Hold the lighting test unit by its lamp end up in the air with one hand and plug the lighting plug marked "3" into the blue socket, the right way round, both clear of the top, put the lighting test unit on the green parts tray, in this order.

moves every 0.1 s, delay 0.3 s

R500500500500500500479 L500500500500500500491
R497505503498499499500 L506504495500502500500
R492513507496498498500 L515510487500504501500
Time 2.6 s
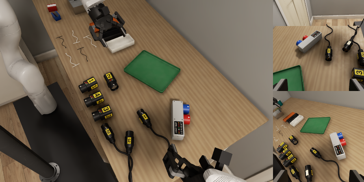C556 R538634292496557582591536480085e470562245 L484648412553562442421511439085e395563405

R486522513493497498500 L524517479501507502500
R481529516491497497500 L531521473501509501500
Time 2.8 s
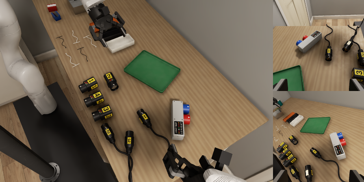C556 R538634292496557582591536480085e470562245 L484648412553562442421511439085e395563405

R478533518490496496500 L536523470501509501500
R477534519489496496500 L537523469501509502500
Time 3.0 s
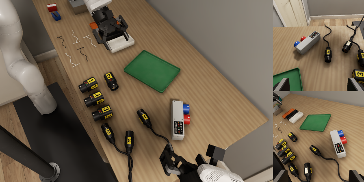C556 R536638294495560580592534480080e468562244 L488651409550562440419510443076e398564407

R477533519489496496500 L537522469501508501500
R476532519490496496500 L537522470501508501500
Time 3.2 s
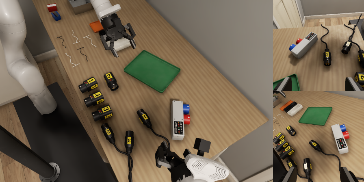C556 R530647299493567574594530482064e463564241 L498657401543564436414509451076e407567414

R476532519490496496500 L537521470502508501500
R476533519490496495500 L537522470502508501500
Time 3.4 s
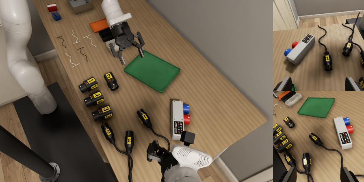C556 R525655304492573568595526483064e460564239 L506662394538564434410508457076e415570418

R476533519490496495500 L537522470501508501500
R477533520490496496500 L537523470501509502500
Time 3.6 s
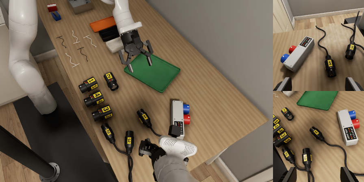C556 R521660307492577564596523484064e459565238 L512666389534565432408507462076e420572419

R477533519490496496500 L537522471501509501500
R478532518490496496500 L536522471501509501500
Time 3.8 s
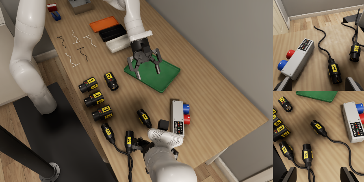C556 R514670312493583556597518486064e459565236 L522672381527566430405506469076e434580422

R481528516491497496500 L530520474501508501500
R486523512493497497500 L523517480501506501500e532524489
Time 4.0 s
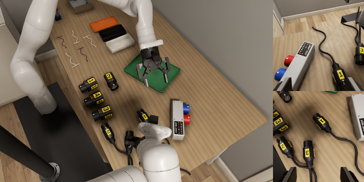C556 R511675316493586550598515488064e461564237 L529676376522567429403505475076e440583422

R488519509494497497500 L518514484501505501500e526521489
R489518509494497497500 L518513485500505500500e524522491
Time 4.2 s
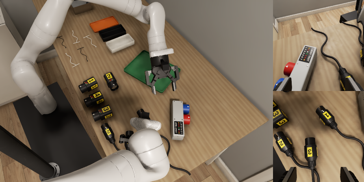C556 R506682320494590543599512490064e466563239 L536681369516568428402504482076e451590421

R490517509494497498500 L516514485500505500500
R493515507494498498500 L514513487501505501500
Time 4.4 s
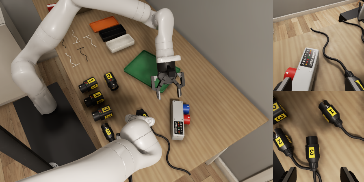C556 R503687322495592538599509491064e471562242 L541684365512568428401503487076e458596419

R494514506495498497500 L512512487501506501500
R494514505495497497500 L512513487500506501500
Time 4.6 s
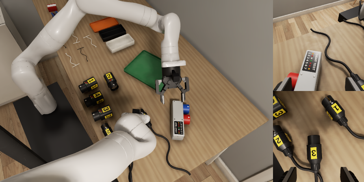C556 R501692324496595532600506494064e480562247 L546688361508568427400503492076e466604416

R494515505494497498500 L511515488500506501500
R496515504493497498500 L509516488501508501500
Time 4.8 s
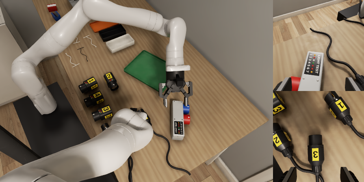C556 R500694325497596529600505494064e482561249 L548690359505569428400502495076e469607414

R498512503494498497500 L505513490501507501500
R500506501497499498500 L501508495
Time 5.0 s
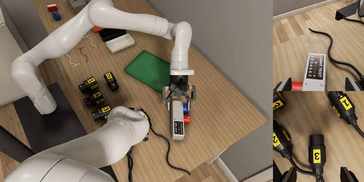C556 R498698326498597525600503497064e487562254 L550693356501569428400501500076e473613412

L501501499500501500500
L501499500
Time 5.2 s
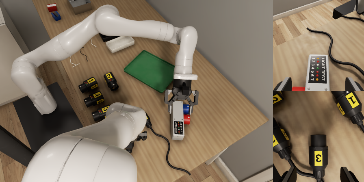C556 R498701327499598520600501499064e492562260 L552696354496570428400500506076e478620410

hold
R499504500 L499505498
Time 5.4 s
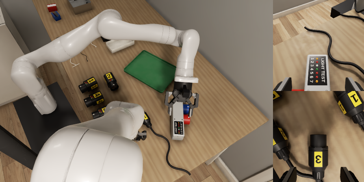C556 R498702327500598518600500500064e493563263 L552697353494570429400500508076e480623408

R499514500 L500512494
R500522501 L500520490
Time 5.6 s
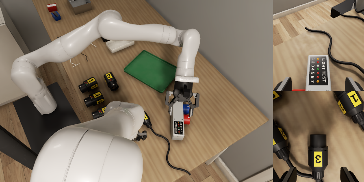C556 R498702327500598518600500499064e493563263 L552697353494570429400500508076e480624408

R501525501 L499523488
R500523501 L500521489
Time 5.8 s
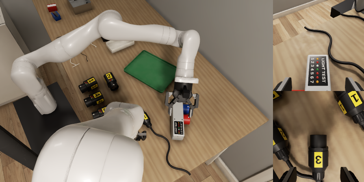C556 R497705328500598518600500499064e495563265 L552700352494570429400500508076e481624408

R499520501 L500518491
R499516501 L499515493
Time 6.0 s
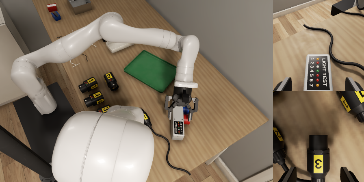C556 R498709328500598518600500499064e496564268 L552704350494570429400500508076e481625407

R500512501 L500510495
R500508500 L500507496
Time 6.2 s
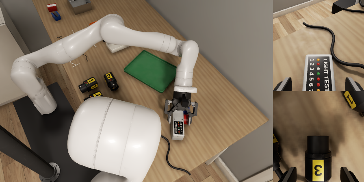C556 R497714328500598518600500500064e499566275 L552708348494570428400500509076e482627407

hold
hold
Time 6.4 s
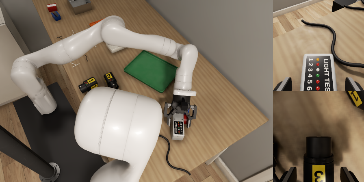C556 R497717328500598518600500500064e500567280 L552711346494570428400500508076e483628406

hold
R500500500500500500460 L500500500500500500460
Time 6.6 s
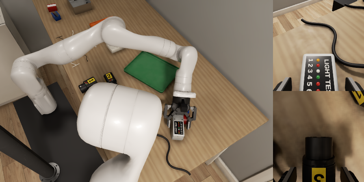C556 R497719328500598518600500500064e500568282 L552713345494570428400500508076e483629406

R500500500500500500460 L500500500500500500460
R500500500500500500460 L500500500500500500460
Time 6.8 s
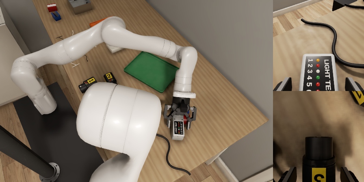C556 R497719328500598518600500499064e500568282 L552713345494570428400500508076e483629406

hold
L500500500500500500460
R500500500500500500460 L500500500500500500460
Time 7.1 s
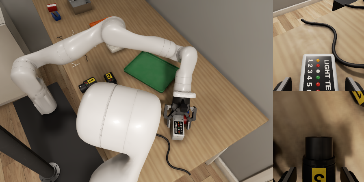C556 R497719328500598518600500500064e500568282 L552713345494570428400500508074e483629406

R500500500500500500460 L500500500500500500460
R500500500500500500490 L500500500500500500490
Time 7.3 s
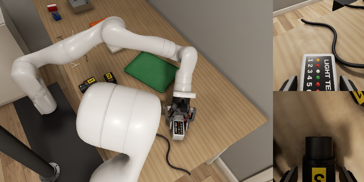C556 R497719328500598518600500500055e500568282 L552713345494570429400500508055e483629406

R500500500500500500490 L500500500500500500490
R500500500500500500490 L500500500500500500490
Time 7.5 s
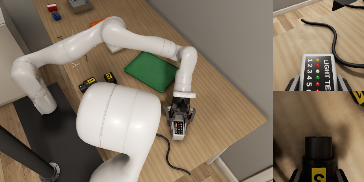C556 R497719328500598518600500499040e500568282 L552713345494570428400500508049e483629406

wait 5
Re497500501
Re494499502
Re493499502
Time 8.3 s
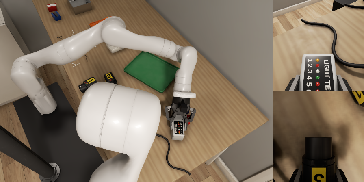C556 R497719328500598518600500500040e500568282 L552713345494570428400500508049e483629406

Re493500502
Re493500502
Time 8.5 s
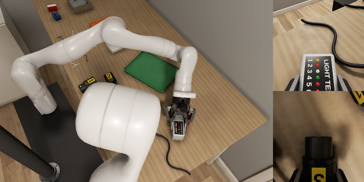C556 R497719328500598518600500499040e499568282 L552713345494570428400500508049e483629406

Re493500502
Re493500502
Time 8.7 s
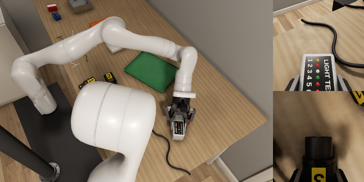C556 R497719328500598518600500499040e498568283 L552713345494570428400500508049e483629406

Re493500502
Re493500502
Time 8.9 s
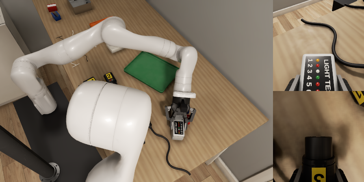C556 R497719328500598518600500500040e496567283 L552713345494570428400500508049e483629406

Re493500502
Re493500502
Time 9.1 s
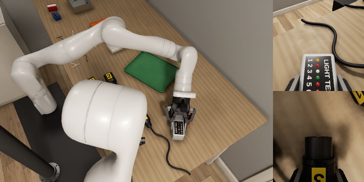C556 R497719328500598518600500500040e495567283 L552713345494570428400500508049e483629406

Re493500502
Re493500502
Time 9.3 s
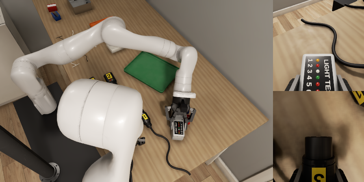C556 R497719328500598518600500500040e493567284 L552713345494570428400500509049e483629406

Re493500502
Re493500503
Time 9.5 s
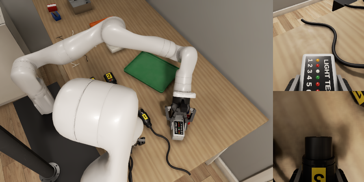C556 R497719328500598518600500500040e492567284 L552713345494570428400500508049e483629406

Re492500503
Re492500503
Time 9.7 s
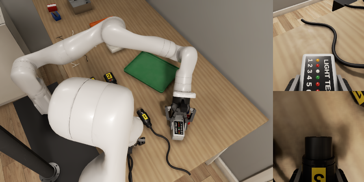C556 R497719328500598518600500499040e489567285 L552713345494569428400500508049e483629406

Re492501503
Re492501503
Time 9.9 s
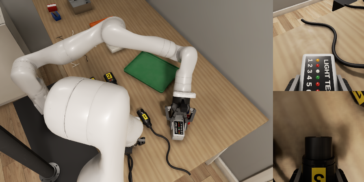C556 R497719328500598518600500499040e489567285 L552713345494569428400500508049e483629406

Re492501503
Re491501503
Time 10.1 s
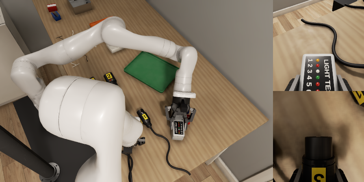C556 R497719328500598518600500500040e486567285 L552713345494570428400500508049e483629406

Re491501503
R501501500e491501504
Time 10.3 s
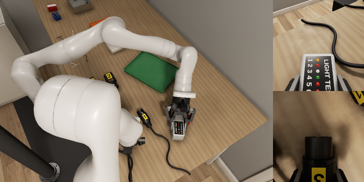C556 R497719328500598519600500500040e485567286 L552713345494569428400500508049e483629406

Re490501504
Re490502504
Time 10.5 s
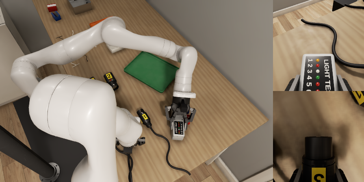C556 R497719328500598518600500500040e483568286 L552713345494569428400500508049e483629406

Re490502504
Re489502504
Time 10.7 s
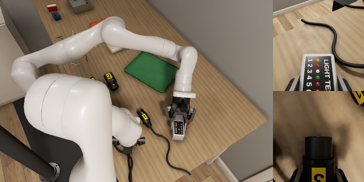C556 R497719328500598519600500500040e481568287 L552713345494569428400500508049e483629406

Re489502505
Re488503505
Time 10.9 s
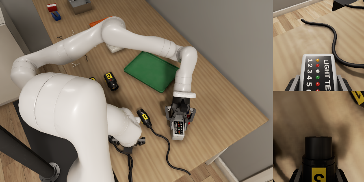C556 R497719328500598519600500499040e478568288 L552713345494569428400500508049e483629406

Re487503505
Re487503505
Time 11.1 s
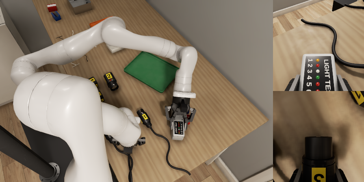C556 R497719328500598519600500500040e476568288 L552713345494569428400500509049e483629406

Re486504506
Re485505507
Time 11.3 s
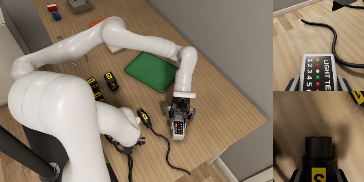C556 R497719328500598519600500499040e472569290 L552713345494569428400500508049e483629406

Re484505507
Re484506507
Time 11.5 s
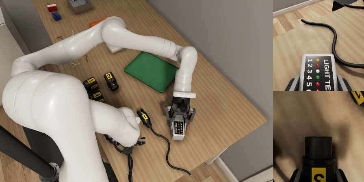C556 R497719328500598519600500500040e471570290 L552713345494569428400500508049e483629406

Re483507508
R500497500e484505503 L500495500
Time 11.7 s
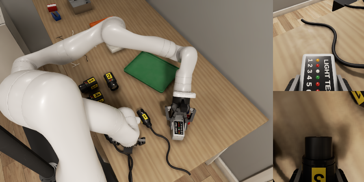C556 R497719328500598519600500500040e468571291 L552713345494569428400500508049e483629406

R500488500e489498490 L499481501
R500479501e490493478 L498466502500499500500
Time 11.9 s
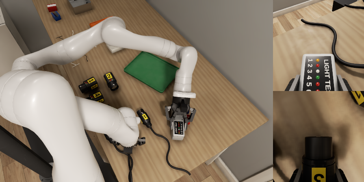C556 R497719328500598519600500500040e464572293 L552713345494569428400500508049e483629406

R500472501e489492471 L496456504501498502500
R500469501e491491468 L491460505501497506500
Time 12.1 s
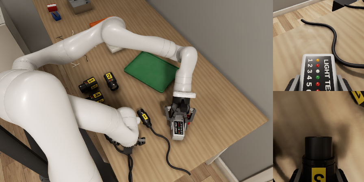C556 R497718328500598519600500500040e461573294 L551712345493569428400499508049e483629406

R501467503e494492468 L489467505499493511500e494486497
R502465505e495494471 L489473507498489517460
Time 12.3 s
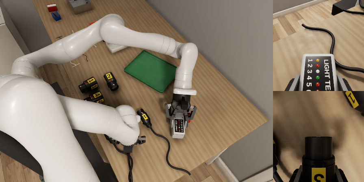C556 R497713329500598519600500500040e459571288 L551705346494569428400500508050e481625406

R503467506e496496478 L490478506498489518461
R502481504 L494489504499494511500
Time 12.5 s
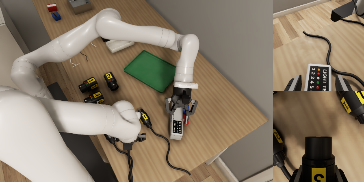C556 R497705329500598519600500500040e457568277 L549694347493569428400494504043e478618405

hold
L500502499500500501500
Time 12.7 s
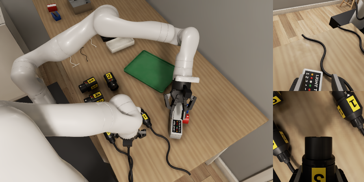C556 R498699330500598519600500500040e457567273 L547689348491568427401484497039e478617405

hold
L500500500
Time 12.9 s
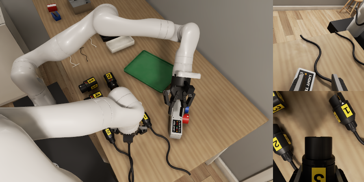C556 R498694331500598519600500499040e456566270 L546686349489566426404475491038e477617406

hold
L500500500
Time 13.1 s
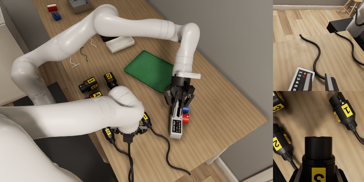C556 R498694331500598519600500500040e456567271 L546686349489566426404474491012e478617406

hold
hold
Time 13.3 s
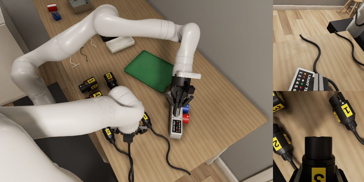C556 R498694331500598519600500499040e456566271 L546686349489566426404474491000e478617406

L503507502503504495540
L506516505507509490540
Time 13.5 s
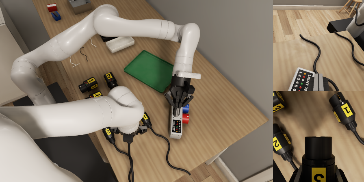C556 R498694331500598519600500500040e456566271 L546686349489566426404474491000e478617406

L508522507510513487540
L509524508511514486540
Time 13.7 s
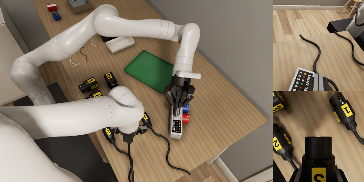C556 R498694331500598519600500500040e456566271 L546686349489566426404474491000e478617406

L508519506509511488540
L506514504507508491540
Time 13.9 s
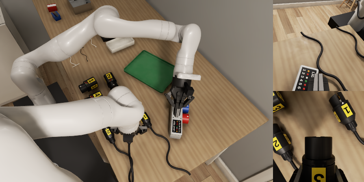C556 R498694331500598519600500499040e456566271 L547689350489571430402482497000e478618404

L503506503504504495540
L501501501502501498540
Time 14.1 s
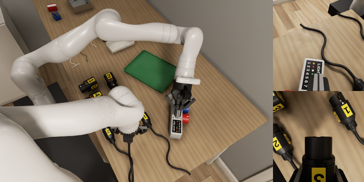C556 R498694331500598519600500500040e456566271 L549695352490577437401492506003e480619401

L500500501500500500531
L500500499500500500500
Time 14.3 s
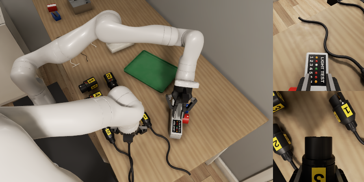C556 R498694331500598519600500500040e456566271 L550699353492581443401499514038e480619399

hold
L500501499
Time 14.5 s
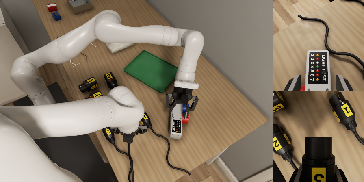C556 R498694331500598519600500500040e456566271 L551699353492582443401500514059e480618399

L500509497
L499519494
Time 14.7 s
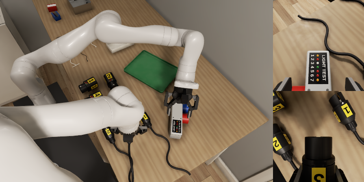C556 R498694331500598519600500500040e456566271 L551699353492582443401500514076e480619399

L498525491
L499523491
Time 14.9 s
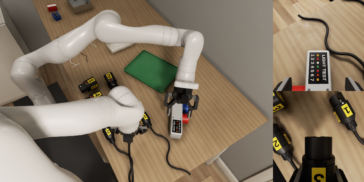C556 R498694331500598519600500500040e456566271 L551699353492582443401500514076e480618399

L500520493
L499517495
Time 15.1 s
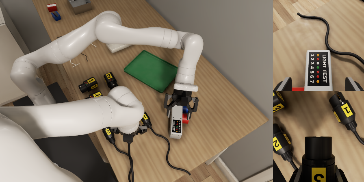C556 R498694331500598519600500500040e456566271 L550703352492582443401500514076e480620399

L499513496
L500509496
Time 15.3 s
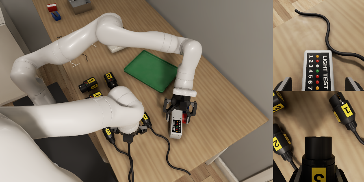C556 R498694331500598519600500500040e456566271 L550709349492582443401500514076e481622398

L500506498
hold
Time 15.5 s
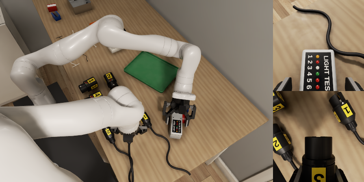C556 R498694331500598519600500500040e456566271 L550712349492582443401500514076e482622398

hold
L500500500500500500460
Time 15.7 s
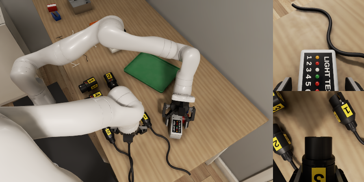C556 R498694331500598519600500500040e456566271 L550715348492582443401500514076e482623397

L500500500500500500460
L500500500500500500460
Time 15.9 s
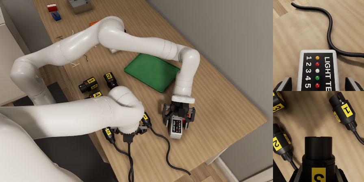C556 R498694331500598519600500500040e456566271 L550715348492582443401500514076e482623397

hold
L500500500500500500460
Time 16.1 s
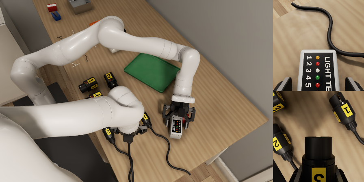C556 R498694331500598519600500500040e456566271 L550715348492582443401500514076e482623397

L500500500500500500460
L500500500500500500490
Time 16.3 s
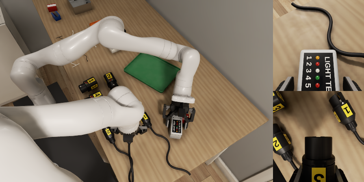C556 R498694331500598519600500500040e456566271 L550715348492582443401500514058e482623397

L500500500500500500490
L500500500500500500490
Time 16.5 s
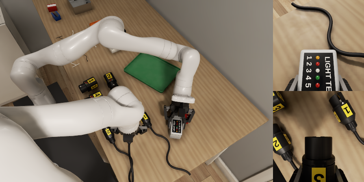C556 R498694331500598519600500500040e456566271 L550715348492582443401500514049e482623397

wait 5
L499486500
R500499500 L497471501
R501494502 L495454502500499500500
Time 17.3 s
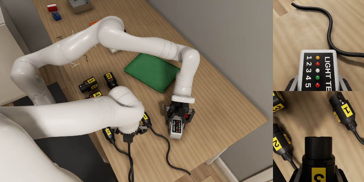C556 R498694331500598519600500500040e456566271 L550715348492582443401500514049e482623397

R502488505 L489450504499497504500
R502481507 L484453505496492510500
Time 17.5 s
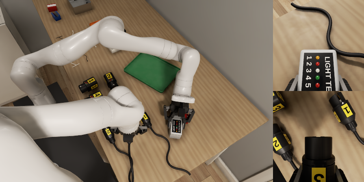C556 R498694331500598519600500500040e456566271 L549714348491582443401499514049e482623397

R502477509 L482457507493488516500
R502474512501501501500 L481462508492486519500e495496513
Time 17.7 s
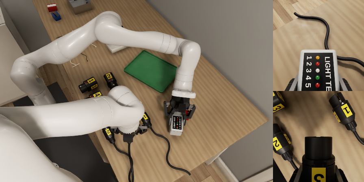C556 R498693331500598519600500500040e456566270 L548704348492582443401500513049e479617398

R501473513502501502500 L481466509491485520500e495496514
R499473514504502503500e502498491 L481468510491485521500
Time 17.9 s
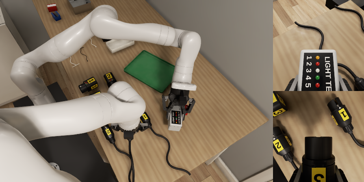C556 R499688333500598519600500499040e456566267 L544691349489578439401490504049e475612401

R498474516507504505500e503498489 L481470512491485521500
R496475517509505506500 L481470512491485520500
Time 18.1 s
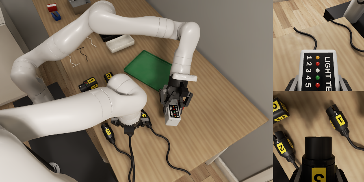C556 R499683335500598520600500499040e456566266 L541685351486574434402479497049e475611403

R495475518510505507500 L482472514491485520500
R493476519510505507500 L483473515492485520500
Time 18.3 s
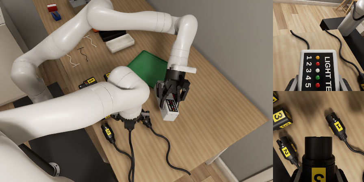C556 R499677338498597523600502498040e456565264 L536678353483566427408463487049e473609406

R492478520511505507500 L485475517492485520500
R490479521512505508500 L485475518491486520500
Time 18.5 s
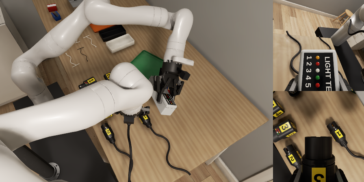C556 R498670343494595532599508493040e456565261 L531670356483556419420445479049e468605413

R489480522512506508500 L487477519491485520500
R488482522512506508500 L490478520491485521500
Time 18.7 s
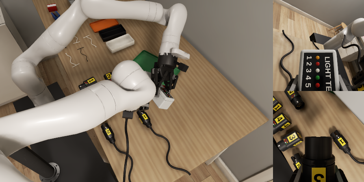C556 R497666346491592537599513491040e456565260 L529665359484550415429435474049e466604415

R487484522513506508500 L491479520492485521500
R487486522513506508500 L493481521492485520500
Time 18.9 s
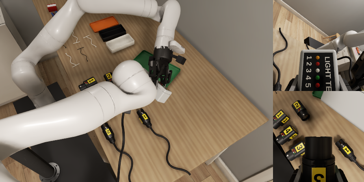C556 R494660352487587548597521487040e454565258 L524659364488540409447420472049e460600422

R486486522512506508500e499500493 L495482521491485520500
R487487522512507508500e501499493 L497483522491485520500
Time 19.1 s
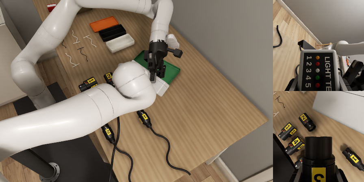C556 R492657355485583554595526486040e453565258 L523655367492534406459413472049e458599424

R488488522513506508500 L498484522492486520500
R488489520513506507500 L500485521492486520500
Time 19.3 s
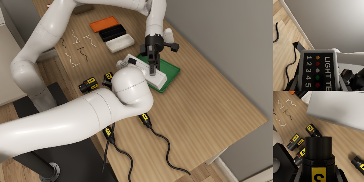C556 R489654360483576562593534484040e452566257 L521651371499527404477406474049e454596427

R490490519512506507500e510497493 L502488520492486519500
R492491516511505507500e516496493 L502490518493487517500
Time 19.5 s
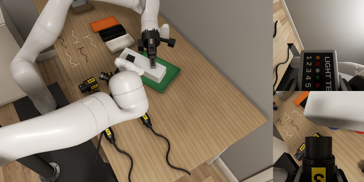C556 R486651365482570570590541483040e453566255 L520647376507520402494402479049e450594429

R495492514510505507500e512497498 L503491515494488515500
R495493513509505506500e506499503 L502492514494489515500
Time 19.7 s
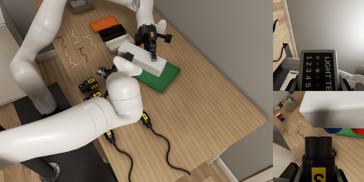C556 R484648370481561577586547483040e453565254 L520644381515516402512402486049e446592431

R498493512508505505500e503500506 L502493514494489514500
R499493511508504505500e502500508 L503494512494489514500
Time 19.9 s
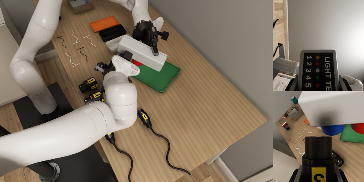C556 R482646375481552583582555484040e458564253 L521641386525513404529404495049e442589432

R499492511509504506500e501500510 L504495511494489515500
R502491511509505506500e497502514 L504496512494488516500
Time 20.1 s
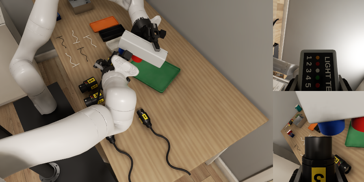C556 R481644378482546587579559485040e459564254 L522639389532511406539408503049e439587431

R504491511509505506500e491503518 L504496511493487517500
R505491510509504505500 L503497510493486518500
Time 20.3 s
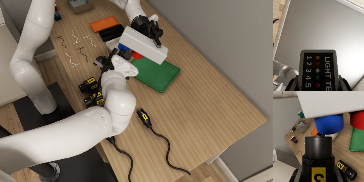C556 R480643380483541589577562486040e459564255 L522639391537510408546412509049e438586431

R507491508508504504500 L502498508493487518500
R508493506505503503500 L500500505494490514500
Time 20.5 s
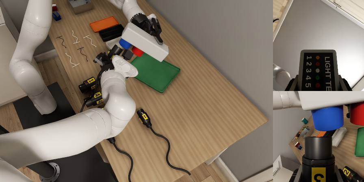C556 R481640383485532593573568488040e458564260 L523638394546511412558421520049e433582428

R507495504503502502500 L498502502497493509500
R504496502 L499501501498496505500
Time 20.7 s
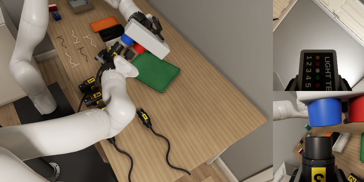C556 R482639385486527595570570490040e457565262 L524637396552512415563428528049e431581427

hold
hold
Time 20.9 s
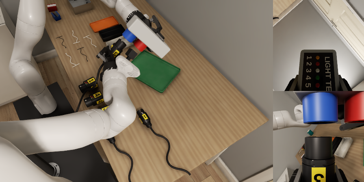C556 R483637386488523597568573491040e456566265 L524637397557514419568437537049e429578425

hold
hold
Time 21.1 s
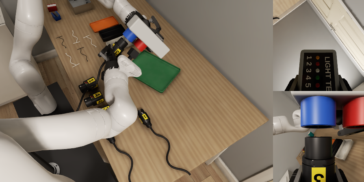C556 R484636387489521597568573492040e455566266 L524638397559515421569441541049e427577423

hold
R503497502500500501500
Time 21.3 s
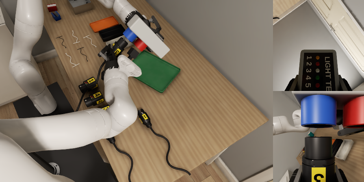C556 R485636387489521597568573492040e455566265 L524638397559515421570441541049e427577423

R506494504
R508493505500500501500
R509493505
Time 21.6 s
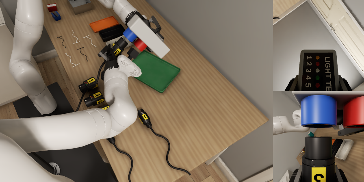C556 R485636387489521597567574492040e456566265 L524638397559515421570441541049e427577423

R510493505 L499500499500500499500
R512491505500501501500 L498501497501500498500
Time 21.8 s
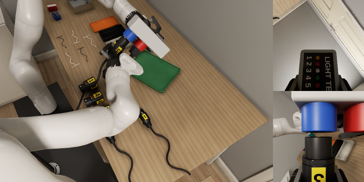C556 R487634388489521597567574492040e458565265 L524638397559515421570441541049e427577423

R510491504500502502500 L498501497502500497500
R511490504501503502500 L496502495502500495500
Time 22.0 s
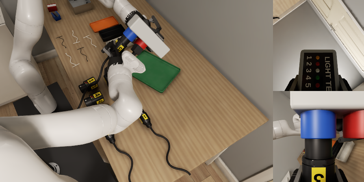C556 R488633389488521597567574492040e459565265 L524638398559515421570441540049e427577423

R514491503503501498500 L496503494503500493500
R516492503504500495500 L496503494503500492500
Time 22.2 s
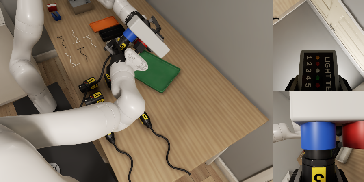C556 R489632390489522597566574491040e460565265 L524638398559515421569440540049e427577423

R513489503502503503500e508498498 L495504494503500493500
R510486504500506511500e516495484 L495504494
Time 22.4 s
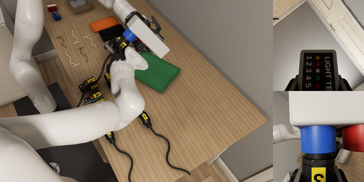C556 R490632390489522597566574490040e461564264 L523638397559515421568439540049e427577423

R514489503502503501500
R517495502504498490500
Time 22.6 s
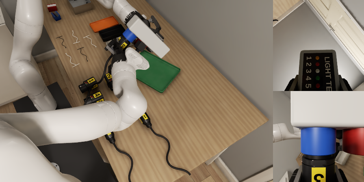C556 R490632390489522597567574491040e461564265 L523638397560515421567437539050e427577423

R513493503502502499500
R509489504499506510500
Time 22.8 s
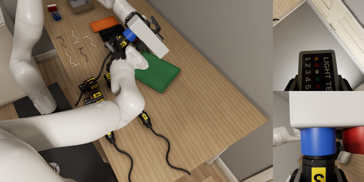C556 R490631390490522597564576490040e462564263 L523638397559515421568438539051e427577424

R513490503501503502500
R516495502504499491500
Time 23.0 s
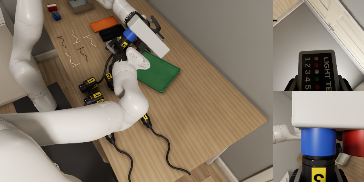C556 R491631390488520597569572493040e461564266 L524638398561514422566436540050e427577423

R513494503502502498500e502500505
R510489504499506510500
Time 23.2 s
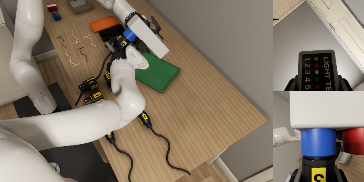C556 R490630390489521597565575491040e463564264 L523638397560515421567437539051e427577424

R513490503500504503500
R516495502504499490500
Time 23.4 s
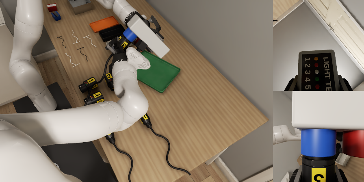C556 R491631390488520597569572493040e461564266 L524638398560514421566436539050e427577423

R514497502503499493500 L496502495502499496500
R510494503500503502500 L496502495500500499500
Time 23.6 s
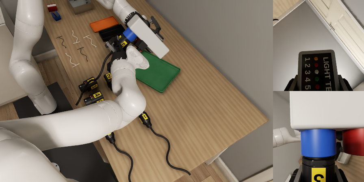C556 R490630390489521597565575491040e464564263 L523638397559514421567437539051e427577424

R509493503499504504500
L497501495501500498500
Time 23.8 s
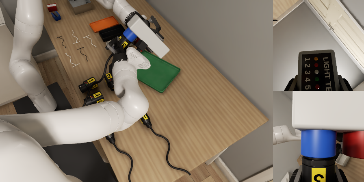C556 R491631390488520597569572494040e462564266 L524638398560514422566436539051e427577423

hold
hold
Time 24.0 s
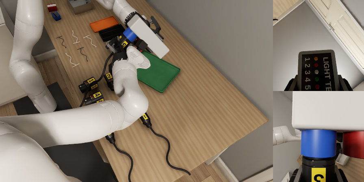C556 R491630391488521597567574492040e463564265 L523638397559514421568438540051e427577424

hold
hold
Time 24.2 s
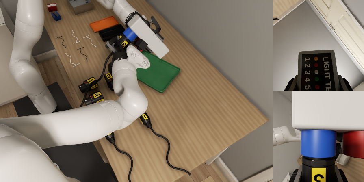C556 R491630391489521597567574492040e464564264 L524638397559514421568438540051e428577424

hold
hold
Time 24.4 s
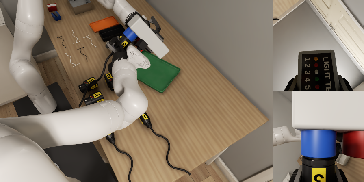C556 R491630391489521597567574492040e464564264 L523638397559514421568438540051e428577424

R509493503500504504500 L496501495502499495500
R510492503500504506500 L496502494503499493500
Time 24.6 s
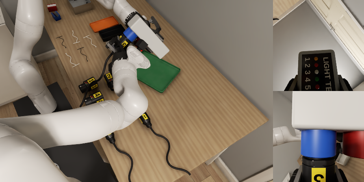C556 R491630391489521597567574492040e464564264 L524638397559514421568438540051e428577424

R513494503502501498500
R516495502504499491500
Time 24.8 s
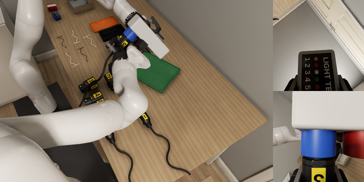C556 R491630391489521597566575491040e464564264 L524638397559514421568438540051e428577424

R513492503501502499500 L496503494503500495500
R510488504499506510500
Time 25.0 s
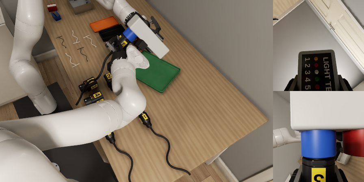C556 R491630391489521597564576490040e464563263 L523638397560514421567438540051e428577424

R513491504501503502500 L496502494
R515496502504499490500
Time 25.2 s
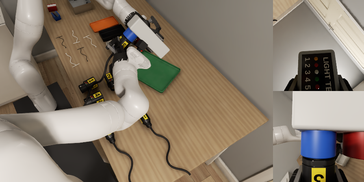C556 R491631390488520597569572493040e463564266 L524638397560514421566436539051e427577424

R513494503502502498500e502500504
R509489504498506510500e517495483
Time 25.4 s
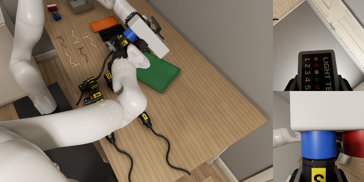C556 R491630391489521597565575491040e464564264 L524638397559515421568437539051e428577424

R512490504500503503500e508498494
R516496502504499490500e491504518
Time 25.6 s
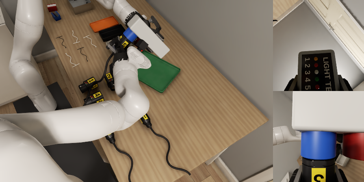C556 R491631390488520597569572494040e463564266 L524638398560514421566436539051e427577424

R514494503502501496500e497502509
R510489504498506509500e514496485
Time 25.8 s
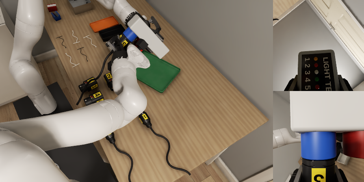C556 R491630391489522597563577490040e466563262 L523638397559514420568438539051e428577424

R512490504500504505500e509498492
R516496502504499491500e491504518
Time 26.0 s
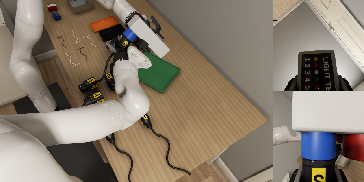C556 R492631391488520597569572494040e464564265 L524638398560514421566436539051e427577424

R514495503503501494500e495502511
R510490504499506507500e511497487
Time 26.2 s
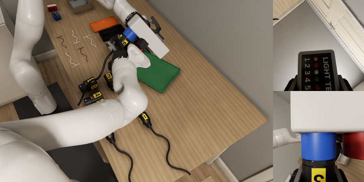C556 R491629391489522597564577490040e466563262 L523638397558514420568438539051e428578424

R512490504499505506500e509497490
R515495502503500493500e492503514
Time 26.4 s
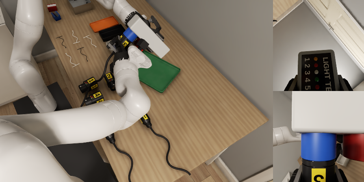C556 R492630391488520597568573494040e465564265 L524638398560514421566435539051e427577424

R515497502504499491500e488504519
R513494504501502499500e499501504
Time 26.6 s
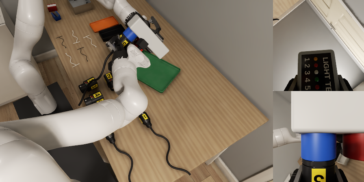C556 R491629391489522597564576490040e466563262 L523639397558514420568438539051e428578424

R510493504500504503500e505498494 L496502494500500500500
R506495502500503501500e504499495 L498499495499500502500
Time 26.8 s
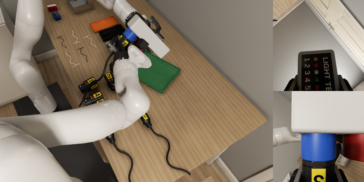C556 R492630391488520597568573493040e465564264 L524638398560514421565435539051e428577424

R502499500500501500500e500500499 L499498497499499504500
R497502499500499499500 L500496500498499505500
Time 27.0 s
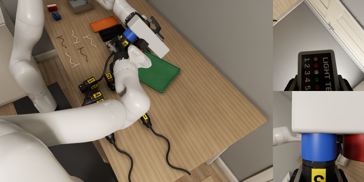C556 R492630391488521597566574492040e466563264 L524639398559514421567437539051e428578424

R495504499 L500496501498500504500
R496503500499499500500 L501497501499501502490
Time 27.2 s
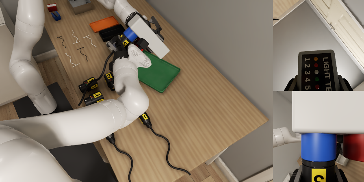C556 R492630391489521597566575491040e466563263 L524638397559515421568439539051e428578424

L501498501499500501490
R496503498 L501498500499500501490
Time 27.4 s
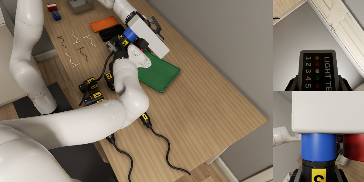C556 R492630391489521597567574491040e466563263 L524638397559516421570441541049e427577423

hold
L501497501
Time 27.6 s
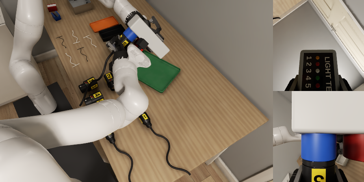C556 R492630391489522597567574491040e466563263 L524638397559516421570441540049e428577423

hold
hold
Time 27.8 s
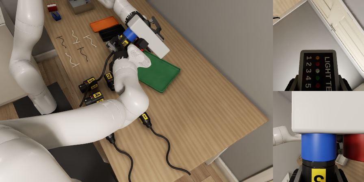C556 R492630391489522597567574491040e466563263 L524638397559515421570441541049e428577424

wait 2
R498502500 L500498500500500501500
R499501500500500500523 L500499500500500500500
L500499499
L500499499500500500500
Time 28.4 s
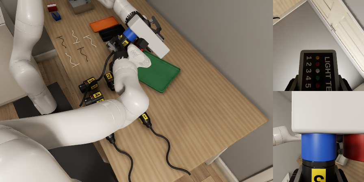C556 R492630391489522597567574491040e466563263 L524638397559515421570441541049e427577423

hold
hold
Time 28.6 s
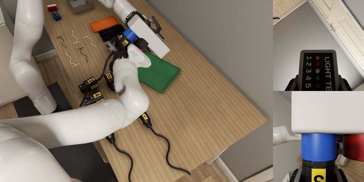C556 R491630391489521597567574491040e466563263 L524638397559515421570441540049e427577423

hold
hold
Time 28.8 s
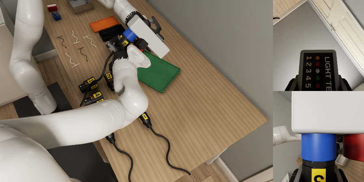C556 R491630391489522597567573491041e466563263 L524638397559515421570441540049e427577424

hold
hold
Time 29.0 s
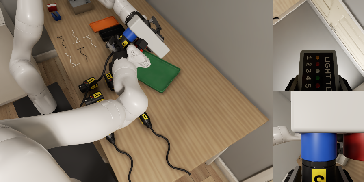C556 R491630391489522597567574491058e466563263 L524638397559515421569440540049e427577423

hold
R501498494e504499493
R502497488e504498487
R502498485e496500489 L501499500
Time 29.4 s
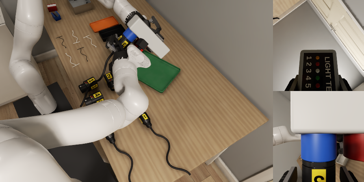C556 R491630391489522597567574491063e466563263 L524638397559515421569440540049e427577423

R501497484e481503495 L504496503502501501500
R501495482e471506499 L508492505505502500500
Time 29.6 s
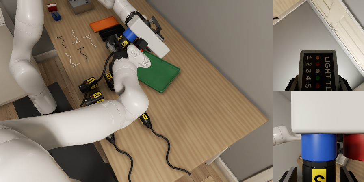C556 R491630390489522597567574491063e466563262 L524638397559515421569440540049e427577423

R502495480e468507502 L511491506506503499500
R501495480e469509505 L512491507507503498500
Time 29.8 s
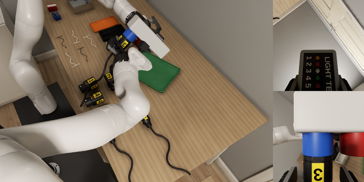C556 R492629387489522597567574491063e466563259 L524638397559515421569440540049e427577423

R501495478e470510507 L516488511511504497500
R502495476e475509504 L521483515517506495500
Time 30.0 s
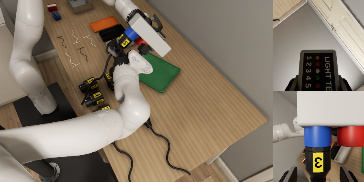C556 R493628383489522597567574491063e459564258 L526636399558518420570438537049e428577423

R503495477 L523483517521508494500
R502496481 L521487518522509494500
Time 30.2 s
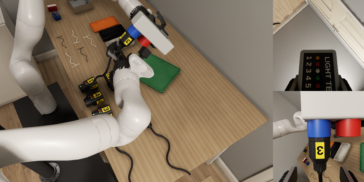C556 R493627377489522597567574491063e447568260 L529634401556522420569434529049e430578423

R500497488 L516491518523509493500
R500498495 L513494517524509492500
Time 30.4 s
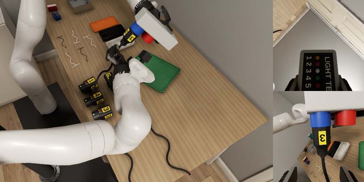C556 R494626371489522597567574491063e442569260 L534630404552532421567427515049e433580423

L509498516524509492500
L505503515524509493500
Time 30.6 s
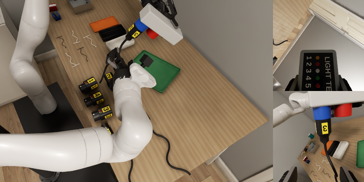C556 R494625368489522597567574491063e441570260 L537628407549540423565424502049e436581424

L502506514525509493500
L499507513525509493500
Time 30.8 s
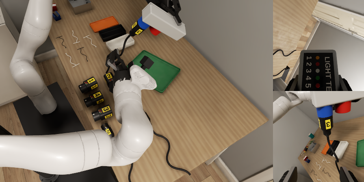C556 R494625367489522597567574491063e440570260 L540627411547551428559421482049e439583424

L497508512525509493500
L496510513524509493500e492487477
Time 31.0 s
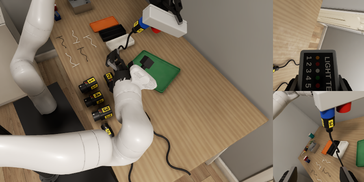C556 R494625367489522597567574491063e440570260 L541628415545561435552423463049e441584423

L496515512524510494500
L495523512525510494500
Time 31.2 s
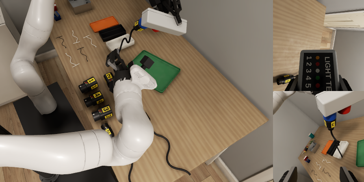C556 R494625367489522597567574491063e440570260 L542630417544570444544429445049e440582420

L496531512524509494500
L497536511521507494500e486487476
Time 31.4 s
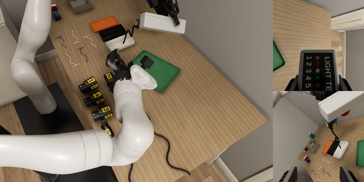C556 R494625367489522597567574491063e441570260 L541632420546577455535438430049e438579415

L497540509518506495500e492491475
L498542508516505496500e496495481
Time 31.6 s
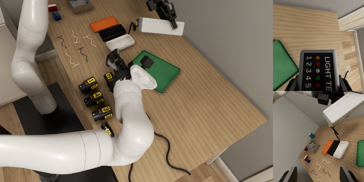C556 R494625367489522597567574491063e441570260 L540639424547582469523454414049e434575407

L499542509515505497500e498497489
L499544508513505497500e502500494
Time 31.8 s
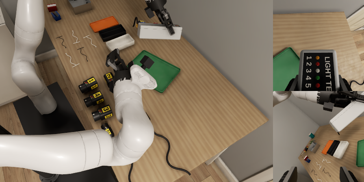C556 R494625367489522597567574491063e441570260 L540646426549584477517464408049e432574405

L500547506512504497500e505502498
L501550506511503498500e509505503
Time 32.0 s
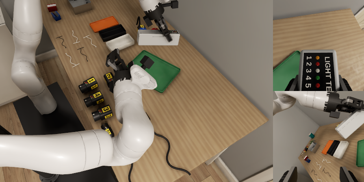C556 R494625367489522597567574491063e441570260 L540655427552584485512475404049e431572401

L501552506509502499500e514508508
L500552506506502499500e517512514
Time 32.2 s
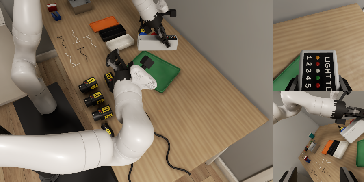C556 R494625367489522597567574491063e441570260 L540665429554584491507485401049e432572400

L500551504503501499500e518514520
L500545503e517515522
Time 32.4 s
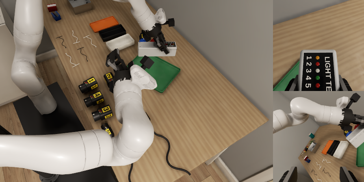C556 R494625367489522597567574491063e441570260 L540676430556583496503493400049e434574401

L499535502500499501500e513513518
L498522501e508509511
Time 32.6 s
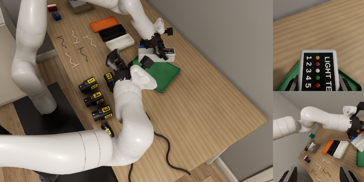C556 R494625367489522597567574491063e441570260 L541690432557582499501499400049e439578407

Le504504504
L499502500e502501498
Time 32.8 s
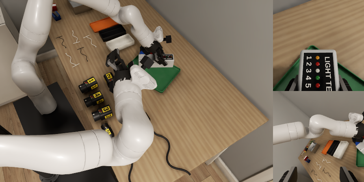C556 R494625367489522597567574491063e440570260 L541698432558582500501499400049e441580410

Le502500495
hold
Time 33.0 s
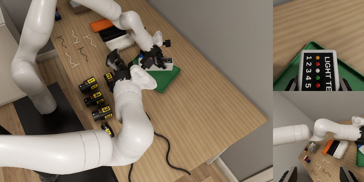C556 R494625367489522597567574491063e440570260 L541704433557582500501499400049e443582414

hold
L499508500501500501500
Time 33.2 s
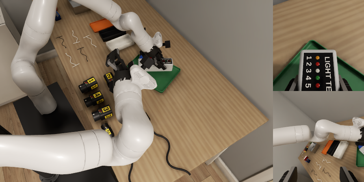C556 R494625367489522597567574491063e440570260 L541704433557582500502499400049e443582414

L499517500
L498521499
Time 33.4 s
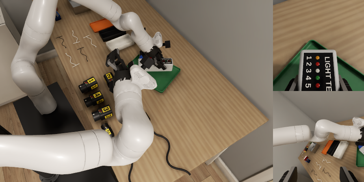C556 R494625367489522597567574491063e440570260 L541704432557582500502499400049e443582414

L499516500
L499511500
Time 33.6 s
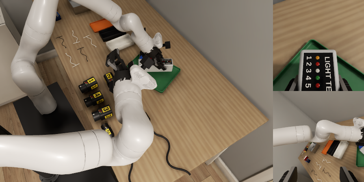C556 R494625367489522597567574491063e441570260 L541708432557582500501499400049e445584416

L499511500500500500527
L499506500500500499500
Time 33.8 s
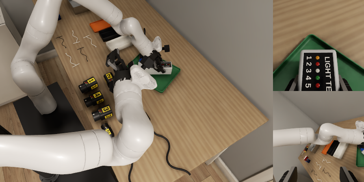C556 R494625367489522597567574491063e440570260 L541711432557582501502500400049e446586419

hold
L499502500
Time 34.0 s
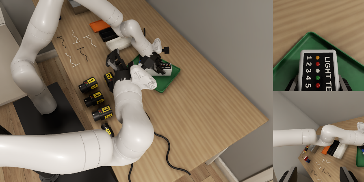C556 R494625367489522597567574491063e440570260 L541713432557582501502500400049e446586420

hold
hold
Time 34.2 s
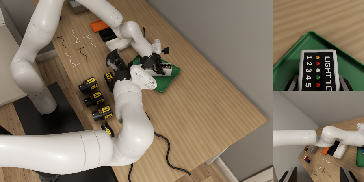C556 R494625367489522597567574491063e440570260 L541714432558582501502500400064e446587423

hold
hold
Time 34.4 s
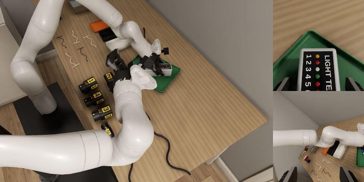C556 R494625367489522597567574491063e441570260 L540714432558582501502500400076e446588423

L496489500
L492477500e489483478
L490463500e483476469
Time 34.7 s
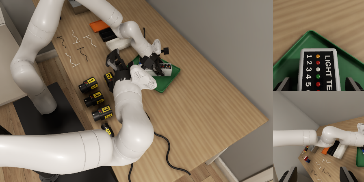C556 R494625367489522597567574491063e441570260 L540714432558582501501500400076e446588423

L487459498e479476468
L487457500e476477471
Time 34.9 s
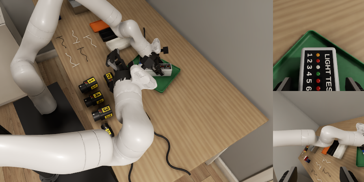C556 R494625367489522597567574491063e441570260 L539709433558581501502500400076e443584419

L488462500
L490471500
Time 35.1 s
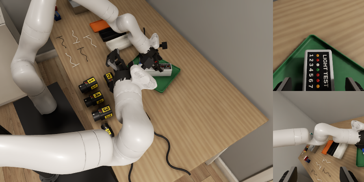C556 R494625367489522597567574491063e441570260 L537703432558581500501499400076e441581416

L493479500
L497491499
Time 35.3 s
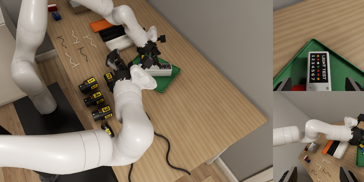C556 R494625367489522597567574491063e441570260 L533691432558581500502499400076e433574407

hold
hold
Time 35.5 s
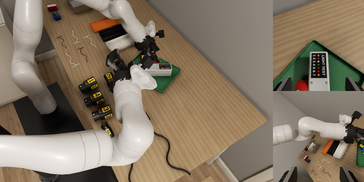C556 R494625367489522597567574491063e441570260 L532687432558581501502500400076e431573406

hold
L500500500
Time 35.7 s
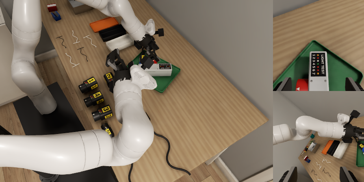C556 R494625367489522597567574491063e441570260 L531686432558582501502500400076e429572404

hold
hold
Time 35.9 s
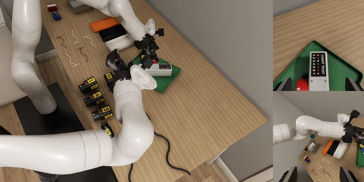C556 R494625367489522597567574491063e441570260 L531686432558582501502500400076e430572404

hold
hold
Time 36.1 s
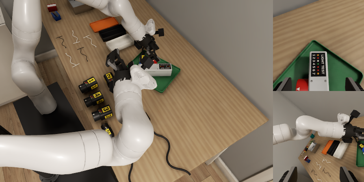C556 R494625367489522597567574491063e440570260 L531686432558582501501500400076e430572404

hold
hold
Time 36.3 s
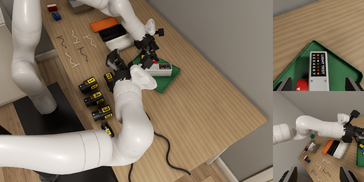C556 R494625367489522597567574491063e440570260 L531686432558582501501500400076e430572404

hold
hold
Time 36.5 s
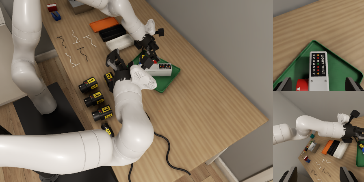C556 R494625367489522597567574491063e440570260 L531686432558582501501500400076e430572404

done
